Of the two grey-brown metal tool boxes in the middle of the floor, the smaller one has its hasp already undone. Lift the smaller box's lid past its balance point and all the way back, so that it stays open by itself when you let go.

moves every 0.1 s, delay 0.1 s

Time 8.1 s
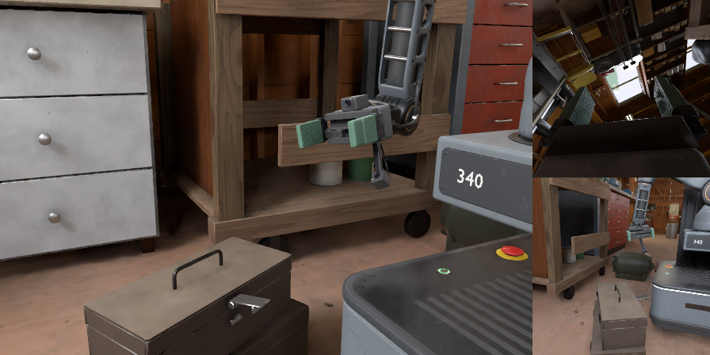C514 R522527425427508432567485427094e566441440

hold
R499502498503498499500
R497505494507495499500
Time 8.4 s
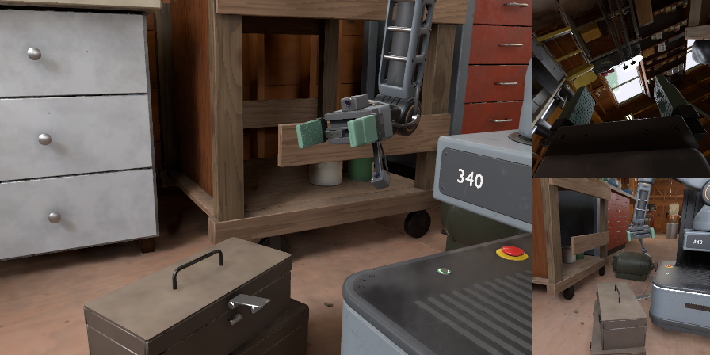C514 R522527424428510431568486428094e566441439

R495508491511492498500
R494510490514490498500
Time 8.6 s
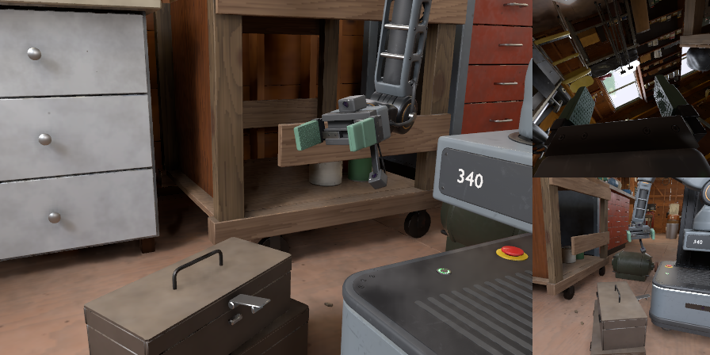C514 R521529422432516428571490431094e564440438

R494511489516489498500
R494511489516489498500
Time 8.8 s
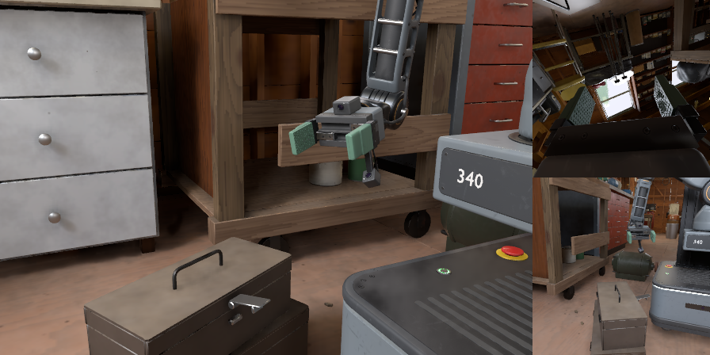C514 R519531420439526425577497436094e561438435

R495511490516490497500
R494511491516490497500
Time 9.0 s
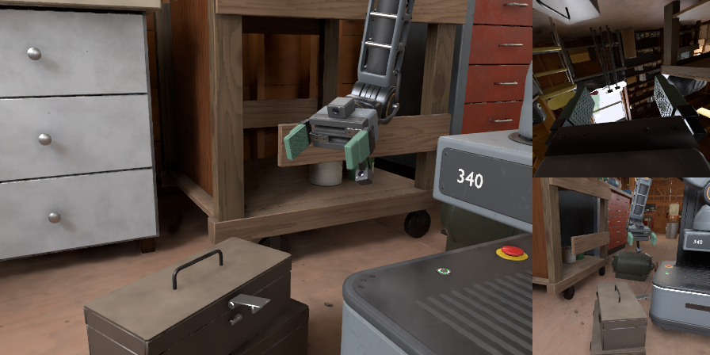C514 R518534417445536425582503442094e558436432

R494511491516489498500
R494512491516489498500
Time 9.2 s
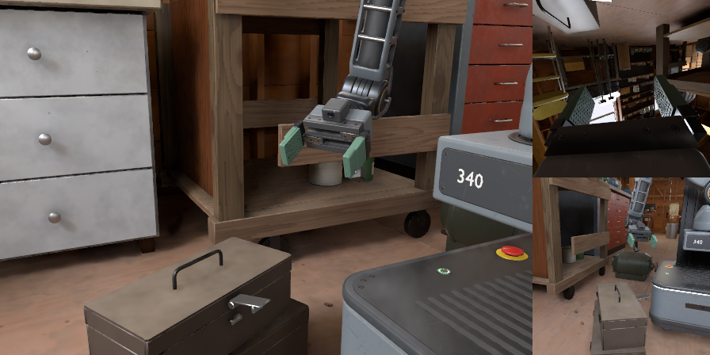C514 R517536415452546425586508450094e556434429

R495511491516489498500
R495511491515489498500
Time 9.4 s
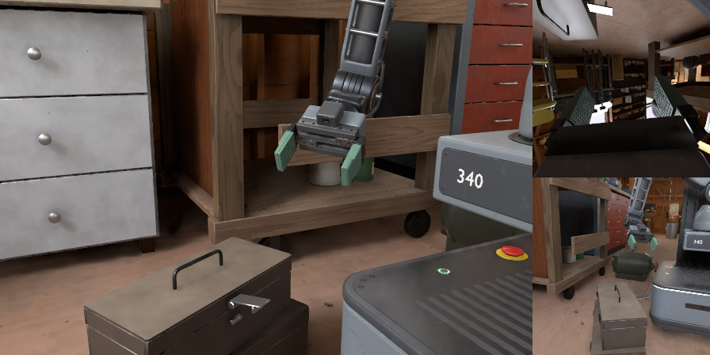C514 R515539413459556428590513459094e553432426

R495511491515489499500
R494511492516489499500
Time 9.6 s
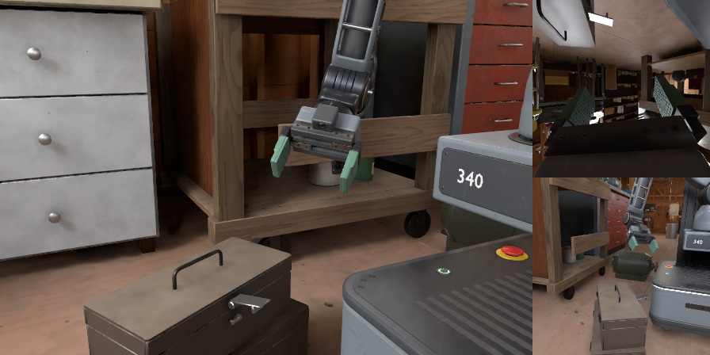C514 R514542411466564432593516468094e551431423

R495511492516489498500
R495511492515489498500
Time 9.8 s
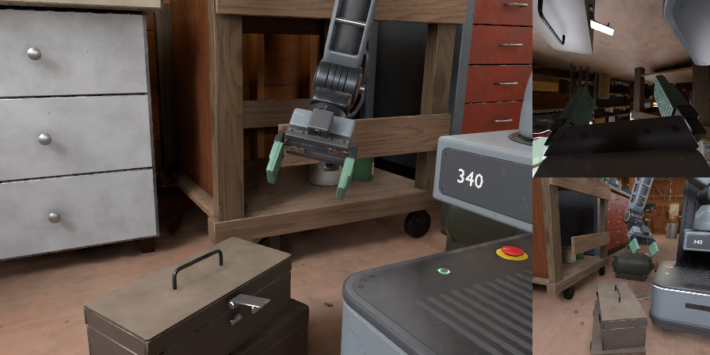C514 R513544409472573438596518479094e549429419

R495510492515489499500
R495510492515489499500
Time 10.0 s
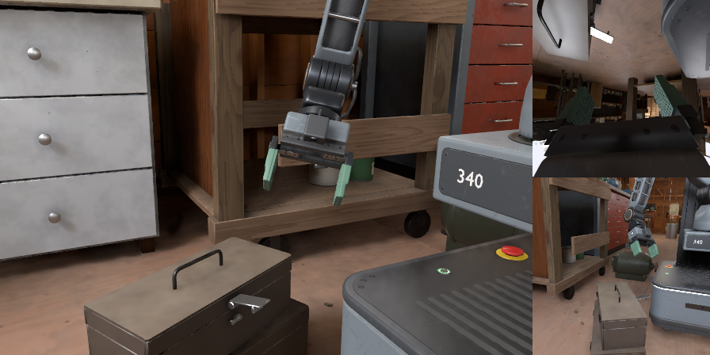C514 R512547408478580444598519489094e546428415

R495510492516489499500
R495510493516489500500
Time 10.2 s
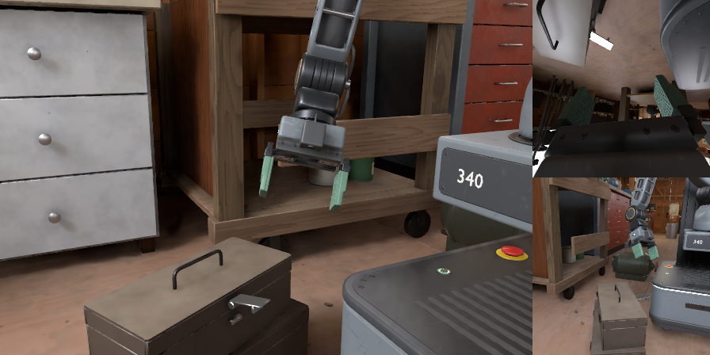C514 R511549406483586453598519500094e544427411

R496510493515489500500
R495510492515489500460
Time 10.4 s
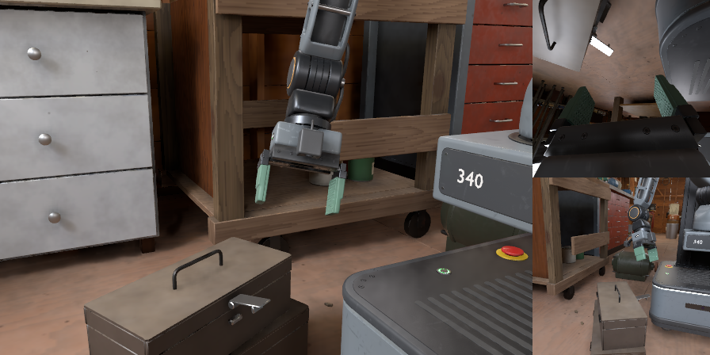C514 R510551404486591462598519510094e542427407

R495509492516489501460
R495509492516489501460
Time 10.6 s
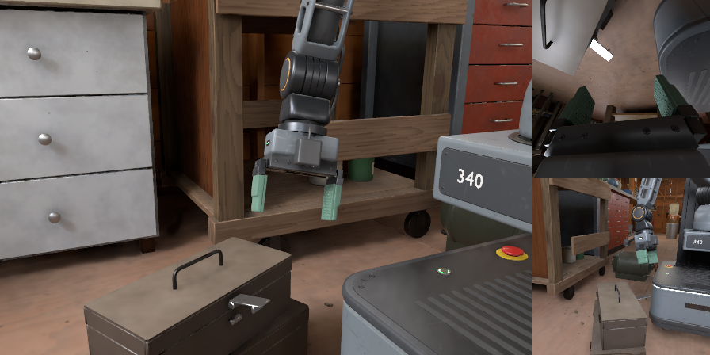C514 R508553402489595472596518521094e540426403

R495509493515489501500
R494510492515489502460
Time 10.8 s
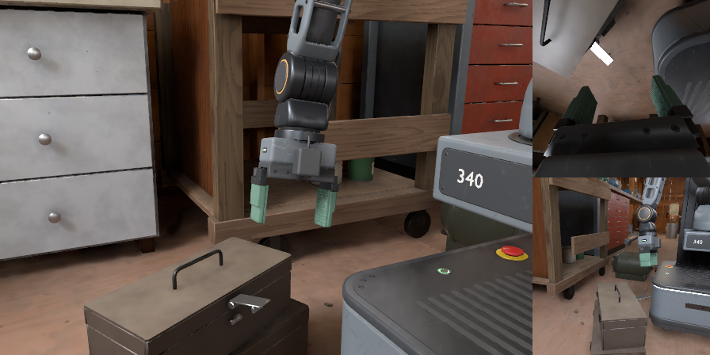C514 R507555401490598483594515531077e537427399

R494509492515488503466
R495509492515488504500
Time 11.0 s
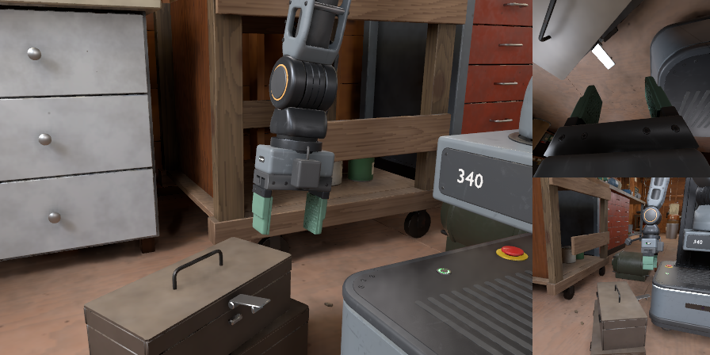C514 R506558399489599493590513541059e535428394

R495509492514489504500
R495509491514489505500
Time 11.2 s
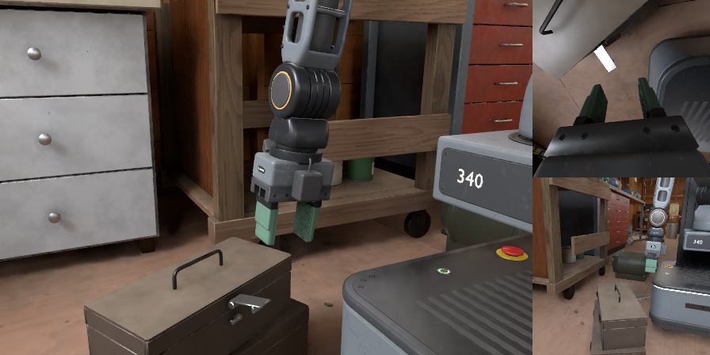C514 R505560397486599503586511550043e533429390

R495509491514488506500
R494509490514488506500
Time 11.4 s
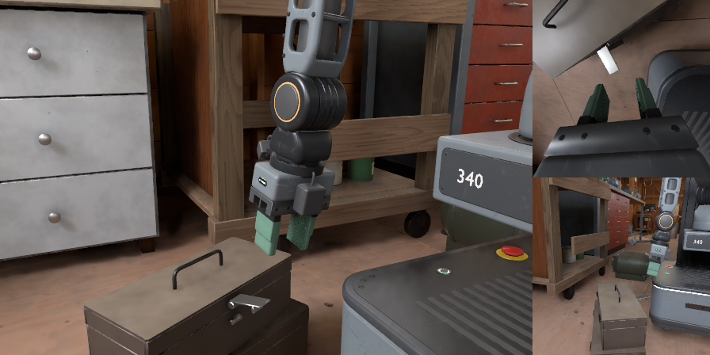C514 R504562395481597512581509558043e530431386

R495510490513488506500
R497510490513488507500
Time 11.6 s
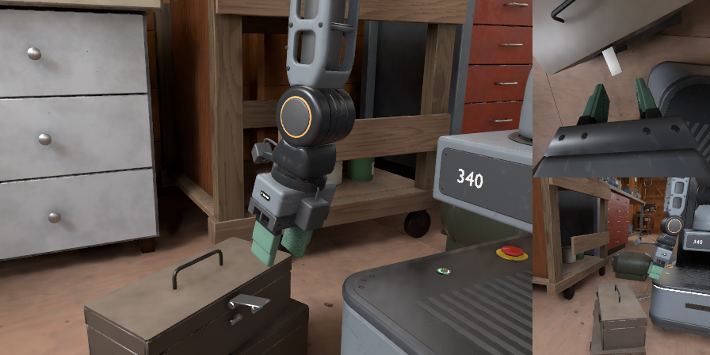C514 R503564392475595520575506566043e527434381

R499510491512488507500
R500509492510489507500
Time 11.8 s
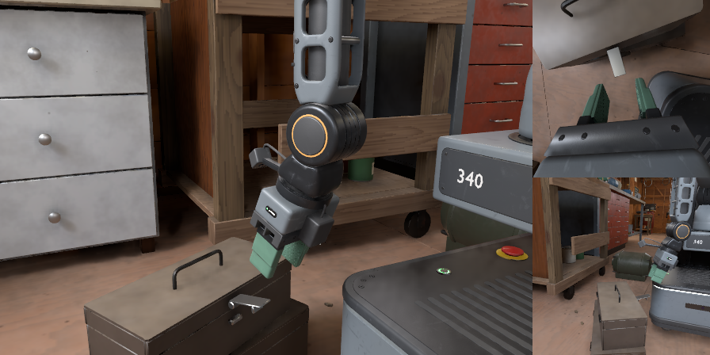C514 R502567390468591526568503573043e525437377

R500508494508492505500
R501505496505494504500
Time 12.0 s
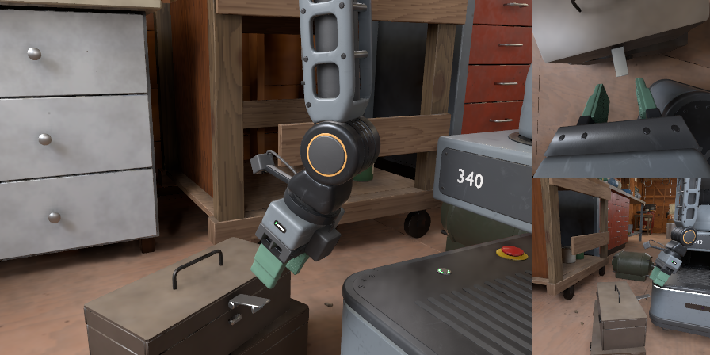C514 R502568389462588530563501578043e523440374

R501503498503496502500
R501502499
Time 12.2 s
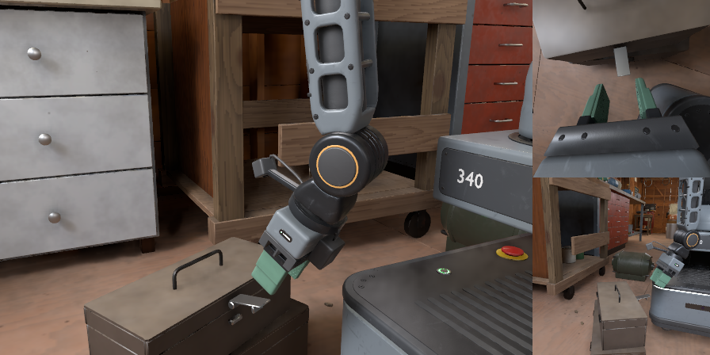C514 R503569388459586531560500580043e522442373

hold
R500500500500500501500
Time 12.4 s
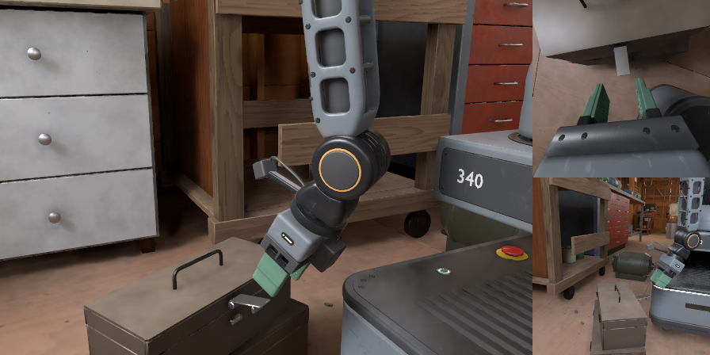C514 R503569388459586531560500580043e522442373

hold
hold
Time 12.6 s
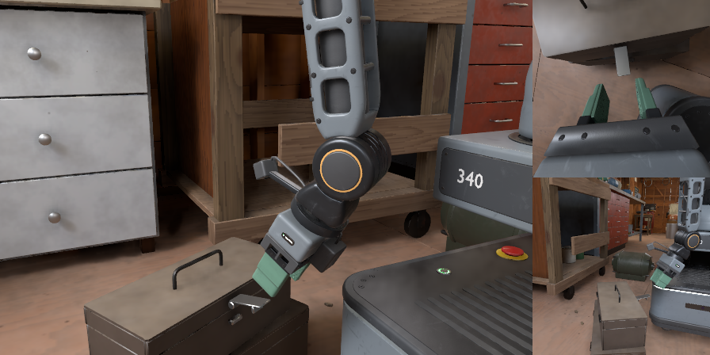C514 R503569388458586531560500580043e522442373

R500502500
R497512504
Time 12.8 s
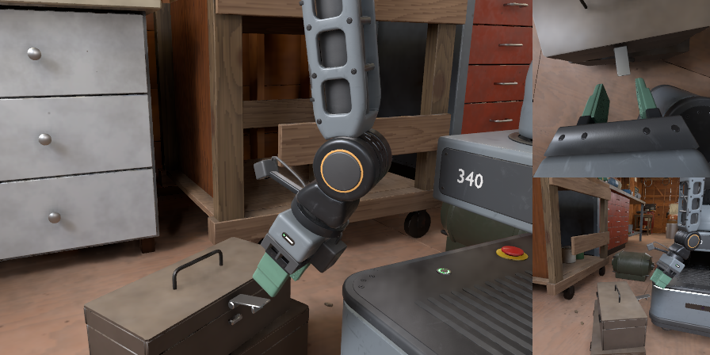C514 R503570388458586531560500580043e521443373

R494523507500501500500
R492527509
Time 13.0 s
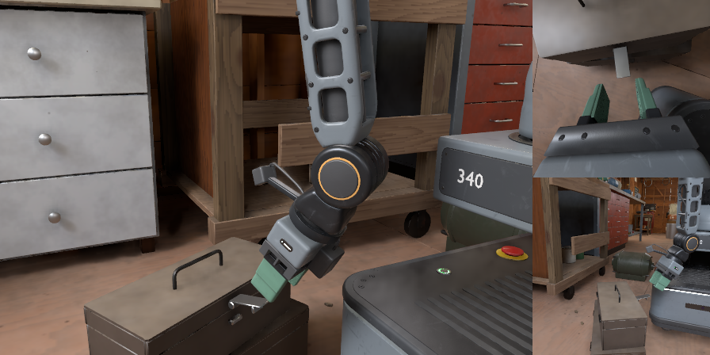C514 R501575390459586531561500580043e519448374

R491525509500501500497
R492521507500500500496
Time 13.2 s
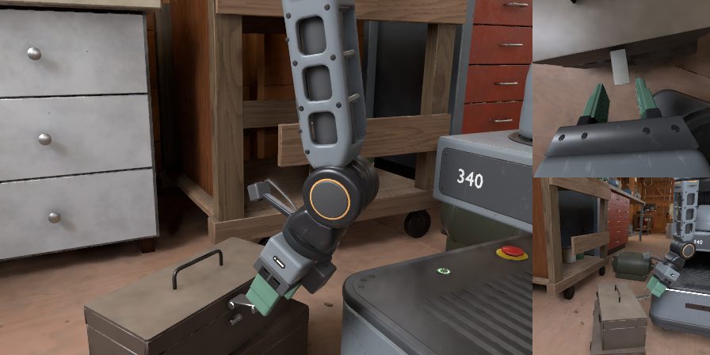C514 R499580392459586531561500579043e516453376

R494515506
R496510504
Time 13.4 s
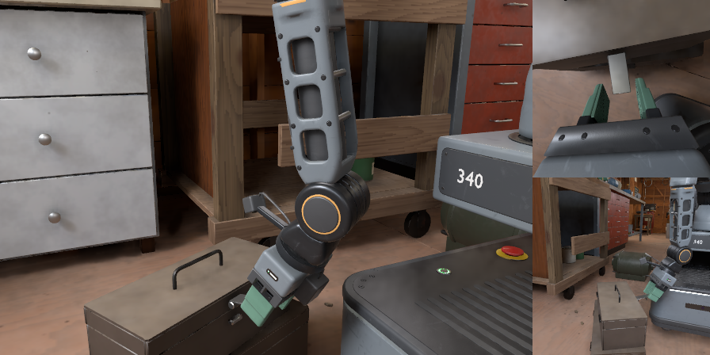C514 R498584393459586531561500579039e515457378

R498506502500500500497
hold
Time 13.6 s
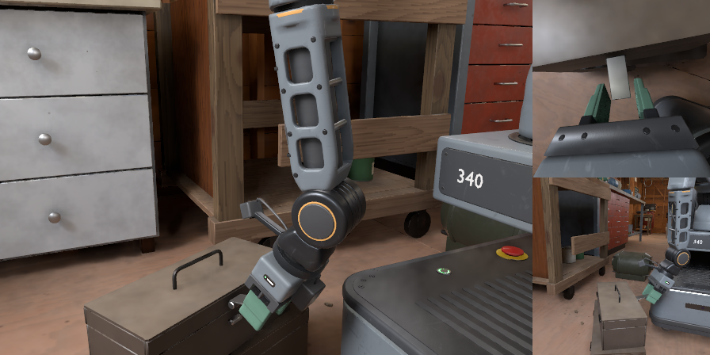C514 R497585394459586531561500579036e515459378

R499500500500500500497
hold
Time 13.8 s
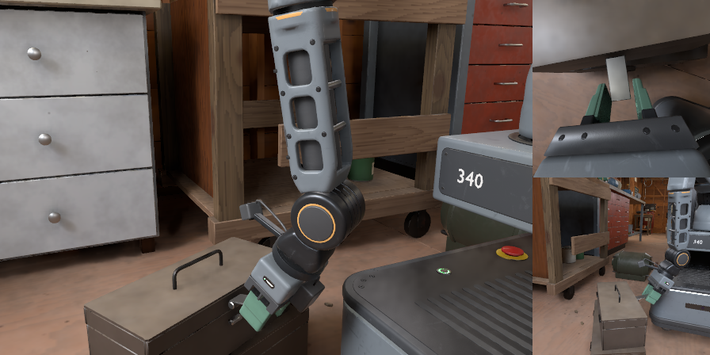C514 R497586394459586531561500579033e515459378

R500500500500500500497
hold
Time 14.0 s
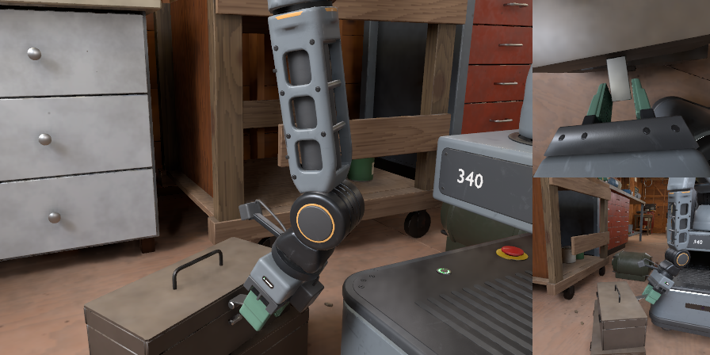C514 R497586394459586531561500579030e515459378

R500500500500500500497
hold
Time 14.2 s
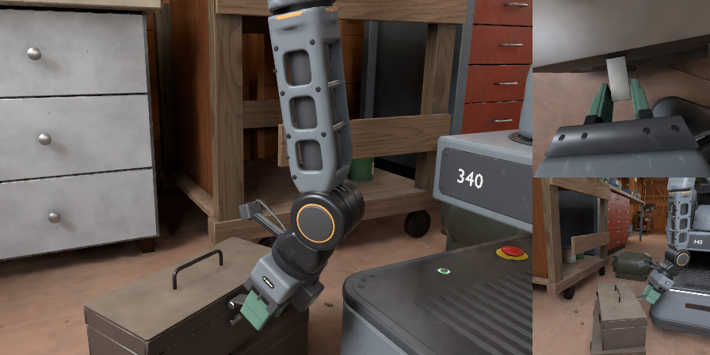C514 R497586394459586531561500579027e515459378

R500500500500500500497
hold
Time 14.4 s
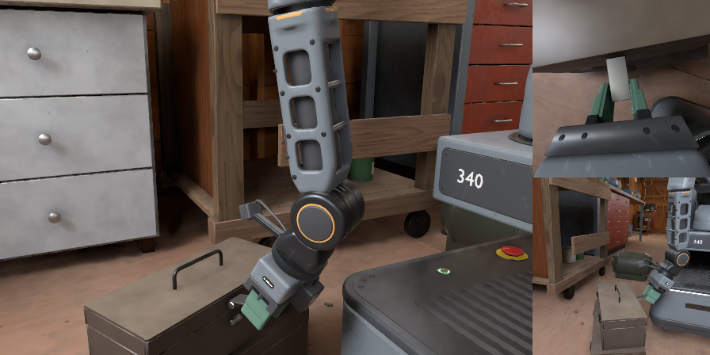C514 R497586394459586532561500579026e515459378

hold
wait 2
R499493501
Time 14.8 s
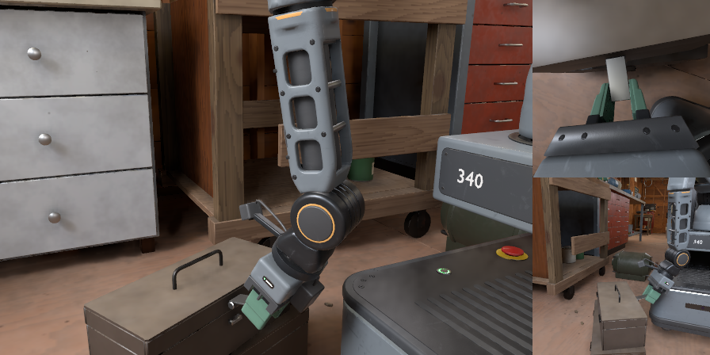C514 R497586394459586532561500579026e515459378

R497485502
R494475504501500501500
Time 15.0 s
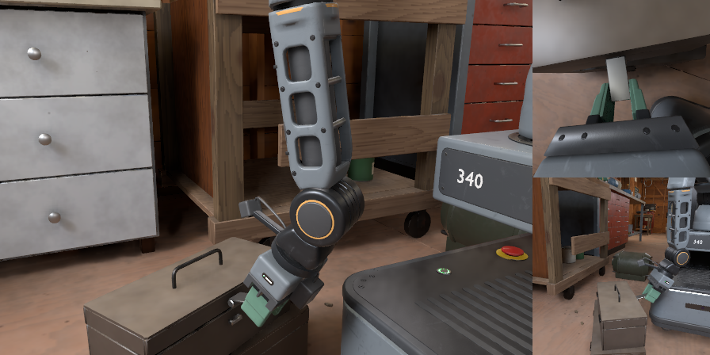C514 R497582394459586531561500579026e516455379

R491468506
R486461510502500502500
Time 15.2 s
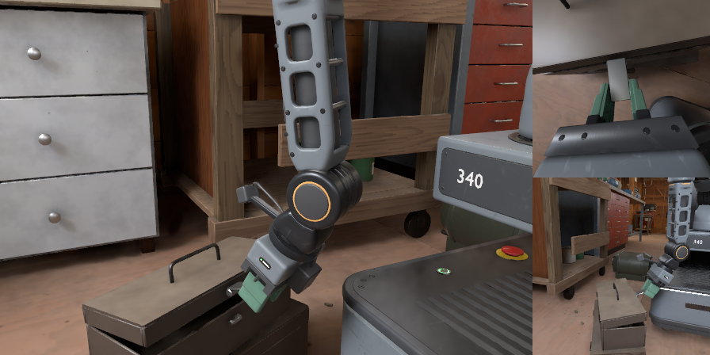C514 R495576395459585532561500579026e518449379

R481458514
R476457518501501502500
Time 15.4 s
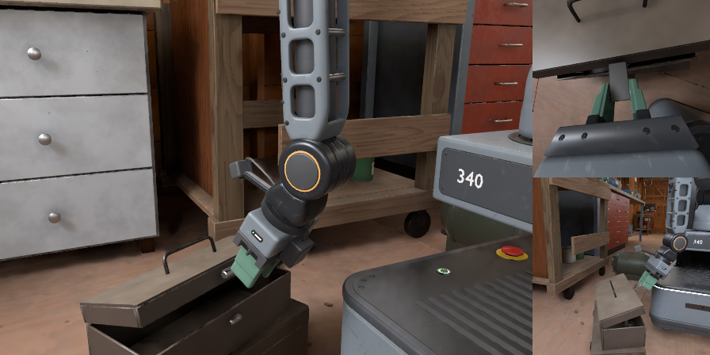C514 R491566398458584533561500580026e523441381

R472459521502501502500
R468462525502500502500
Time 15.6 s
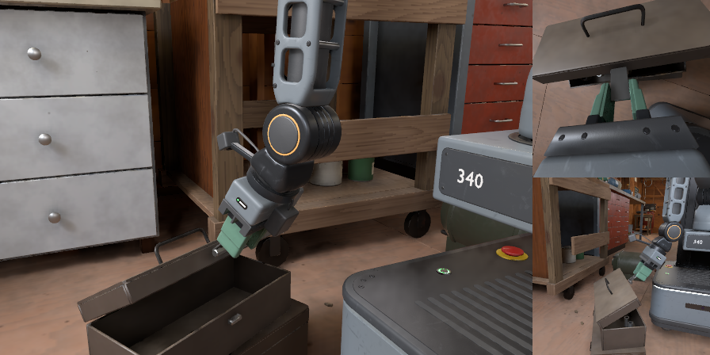C514 R486557403457584533561500579026e527434384

R465467527502500502500
R463473529502501502500
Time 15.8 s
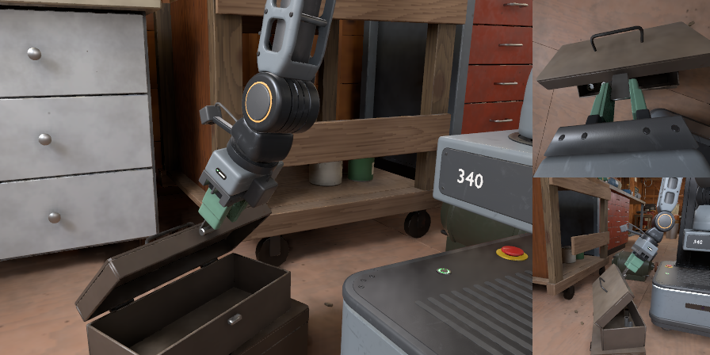C514 R478550408455583534560500580026e531430386

R462478530502501502500
R462484530
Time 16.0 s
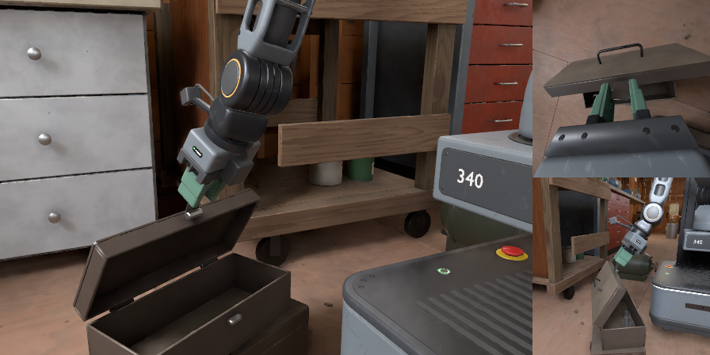C514 R469545415454582535561500579026e531430389

R463489529502500501500
R468494526502500501500
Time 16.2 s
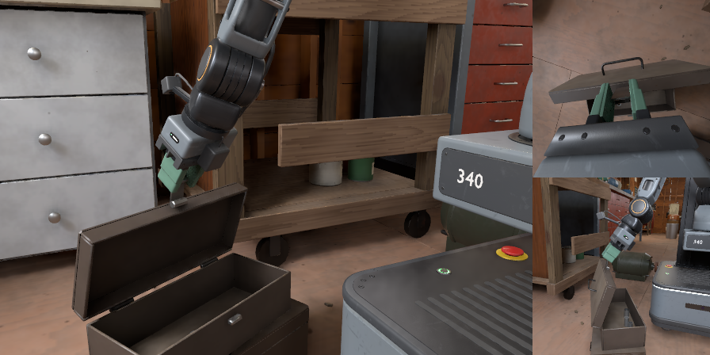C514 R461543421453581535561501579026e530432392

R473498522502501501500
R477501519502501501500
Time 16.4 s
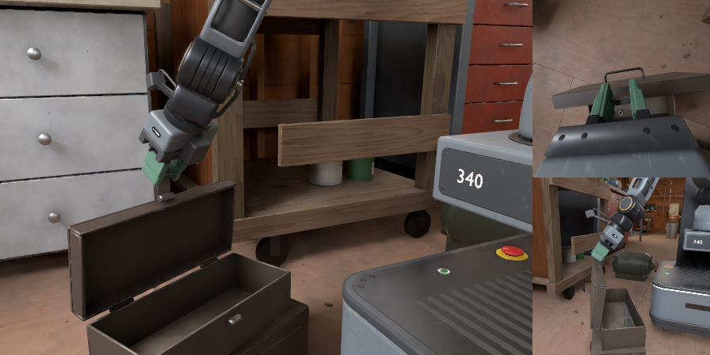C514 R455542426452580536561501579026e528436394

R481502516
R485503513
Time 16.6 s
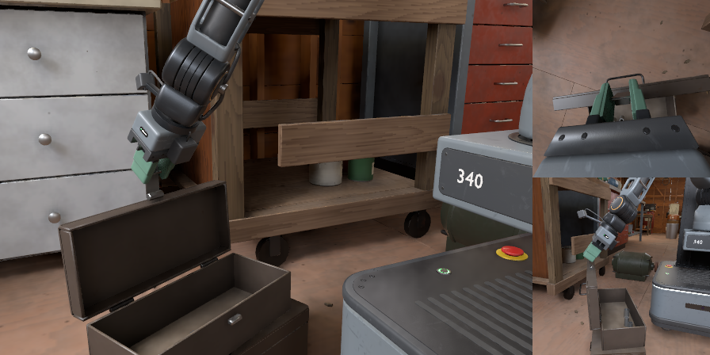C514 R450543430452580536561501579026e526439396

R487502511
R490502508
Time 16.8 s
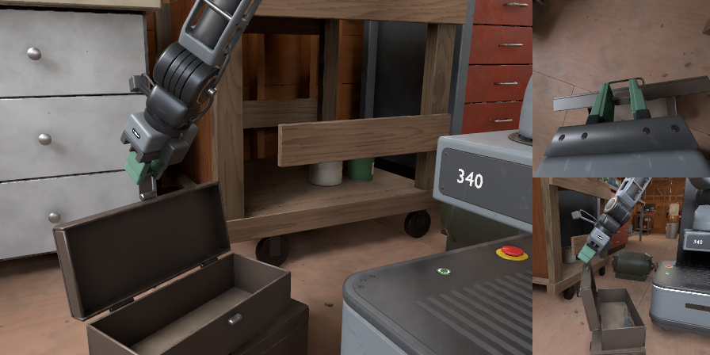C514 R447544432452580536561501579026e525441397

R492501507502500501500
R495501505
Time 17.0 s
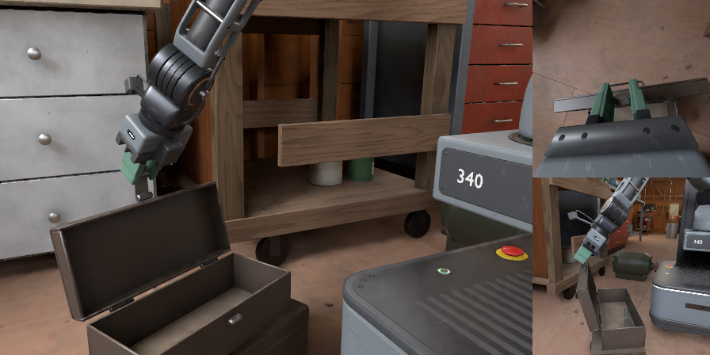C514 R445544433451579537561501579026e525443397

R497502504
R499501502
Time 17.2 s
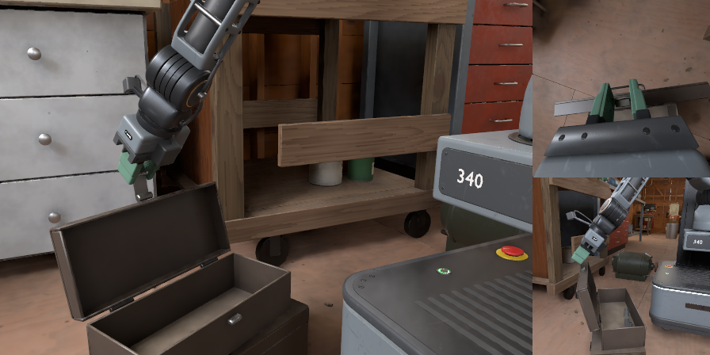C514 R444544434451579537561501579026e524444398

R500501501
hold
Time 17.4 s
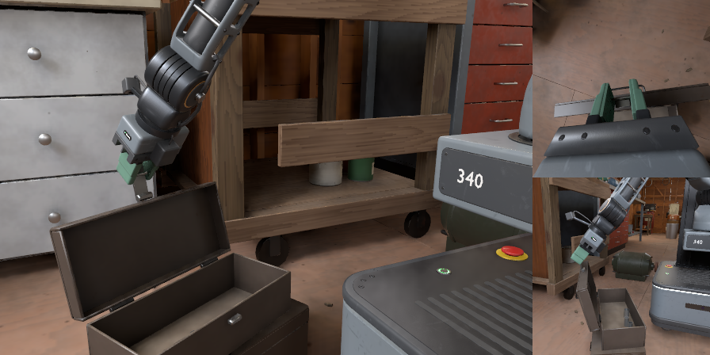C514 R444544434451579537561501579026e524444398

hold
R501501500501500499513
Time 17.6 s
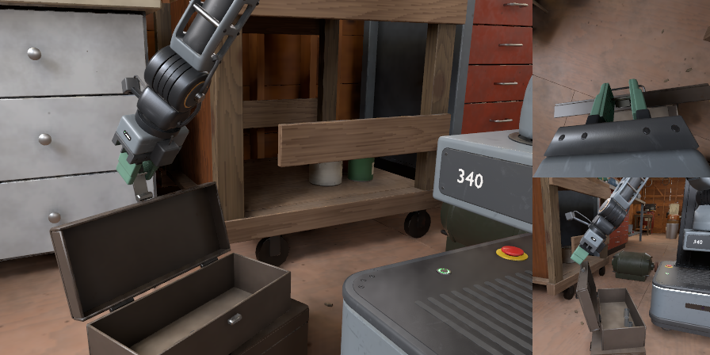C514 R444544434451579537561501579026e524444398

hold
hold
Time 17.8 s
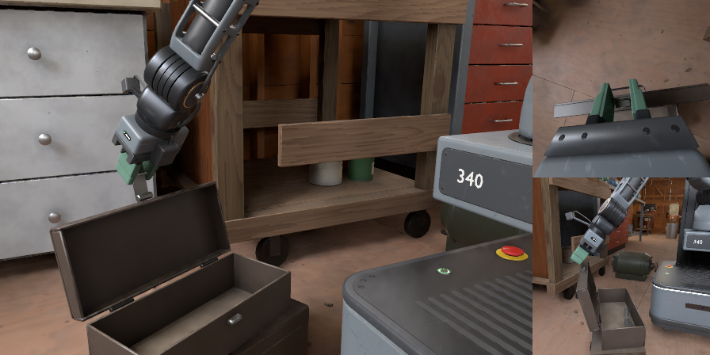C514 R444544434451579538561501579026e524444398

hold
hold
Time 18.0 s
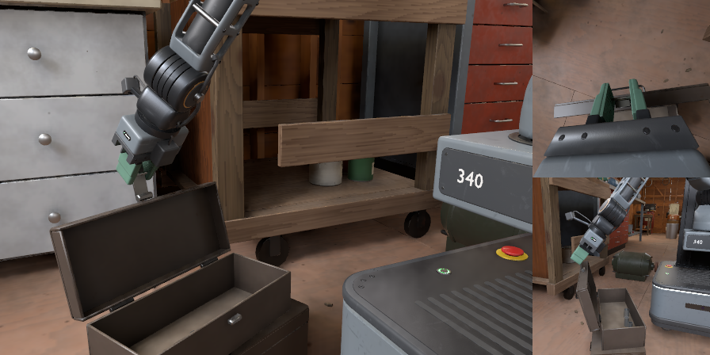C514 R444545434451579538561500579035e524444398

R500500500
R500499499500500500540
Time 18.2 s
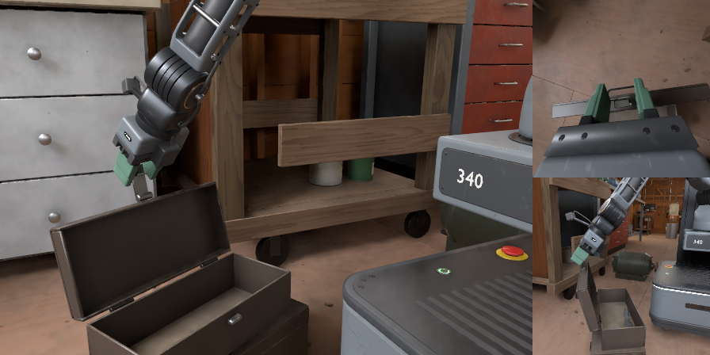C514 R444545434451579538561500579039e524444398

R504493497500500500540
R509485493500500500540
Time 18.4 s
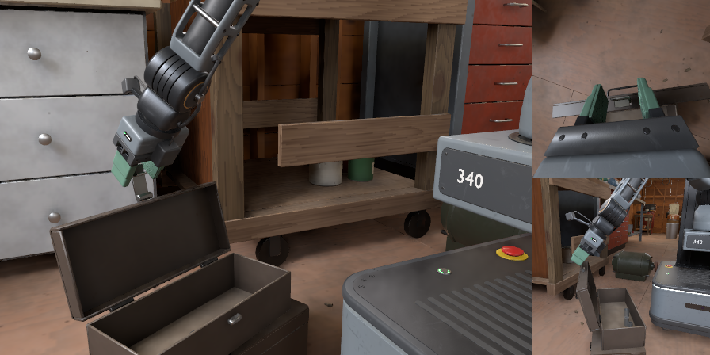C514 R445543434451579538561500579057e525443397

R515475488500500500537
R519468485
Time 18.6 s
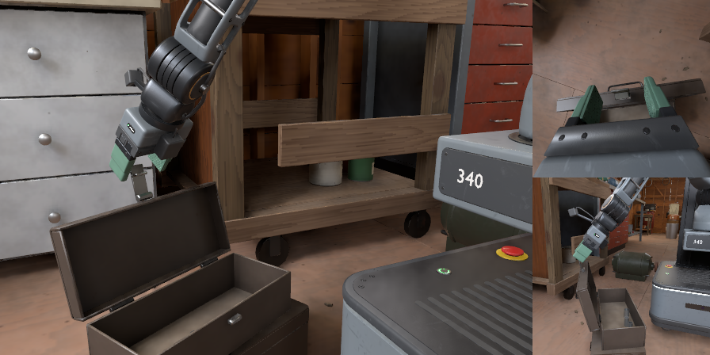C514 R448538431451579538561500579075e527437396

R522464483
R523464482
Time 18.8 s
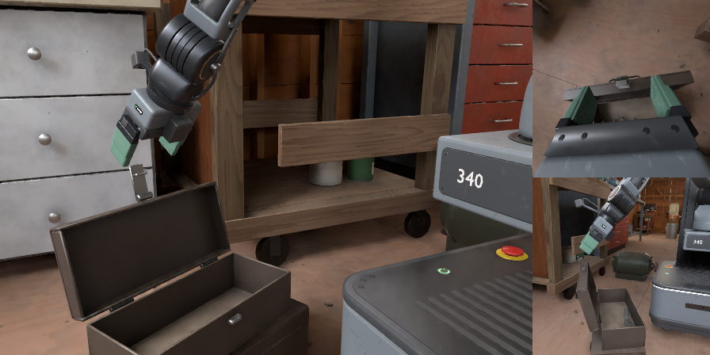C514 R453530428451578538561500579093e533430393

R520469485
R515477489
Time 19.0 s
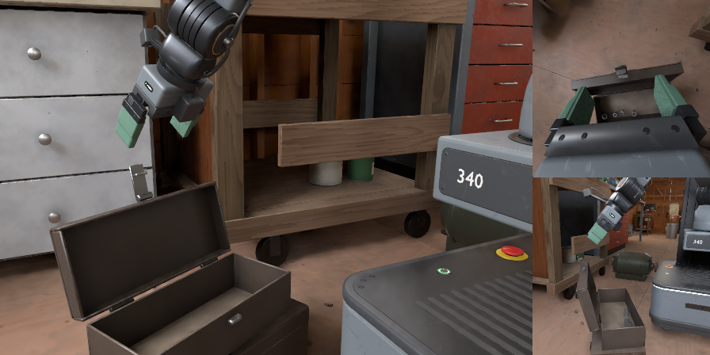C514 R457523424451578538561500579094e538423390

R508488494
hold
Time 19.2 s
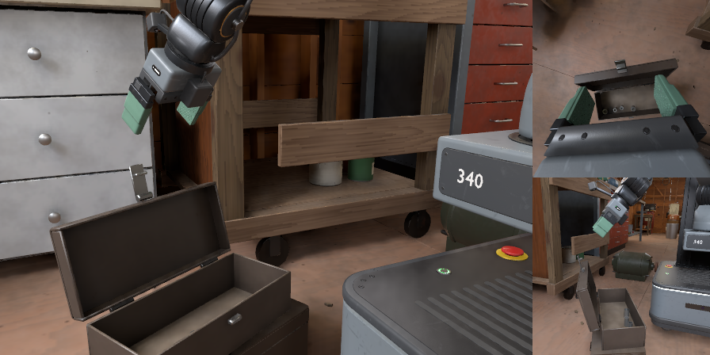C514 R459520423451578538561500579094e541421389

hold
R500500500
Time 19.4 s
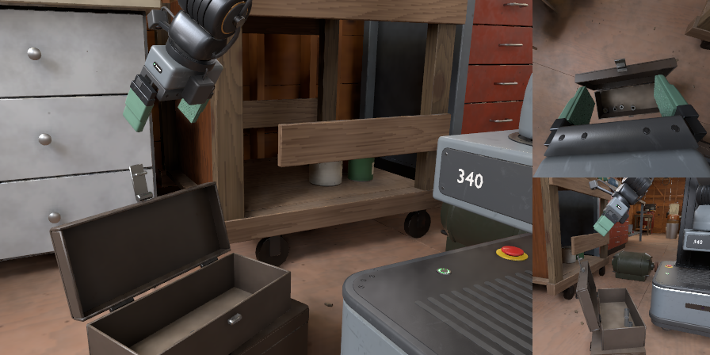C514 R459520423451579538561500579094e541421389

hold
hold
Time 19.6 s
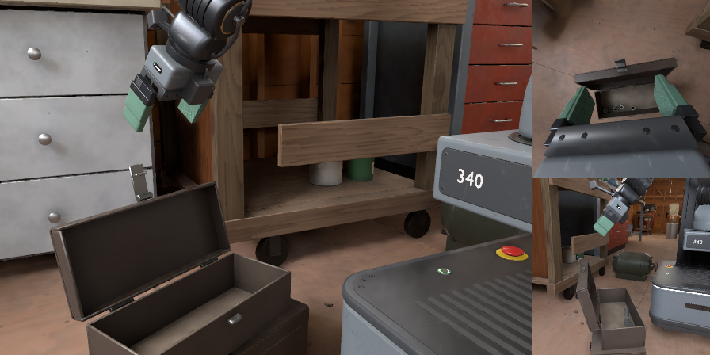C514 R459520423451579538561500579094e541421389

hold
hold
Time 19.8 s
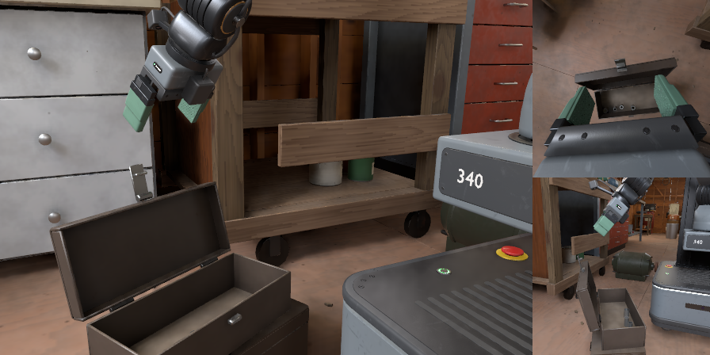C514 R459520423451579538561500579094e541421389

hold
hold
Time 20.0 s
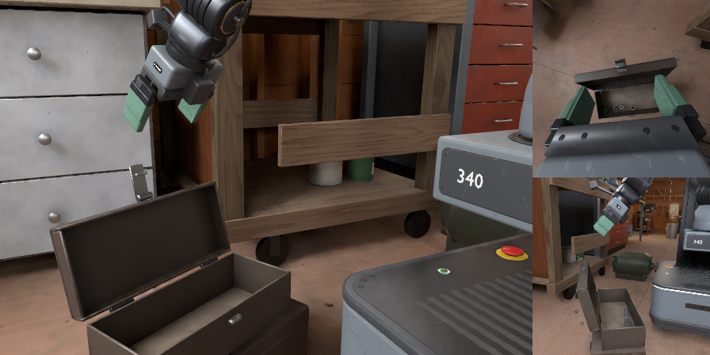C514 R459520423451579538561500579094e541421389

hold
hold
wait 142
done
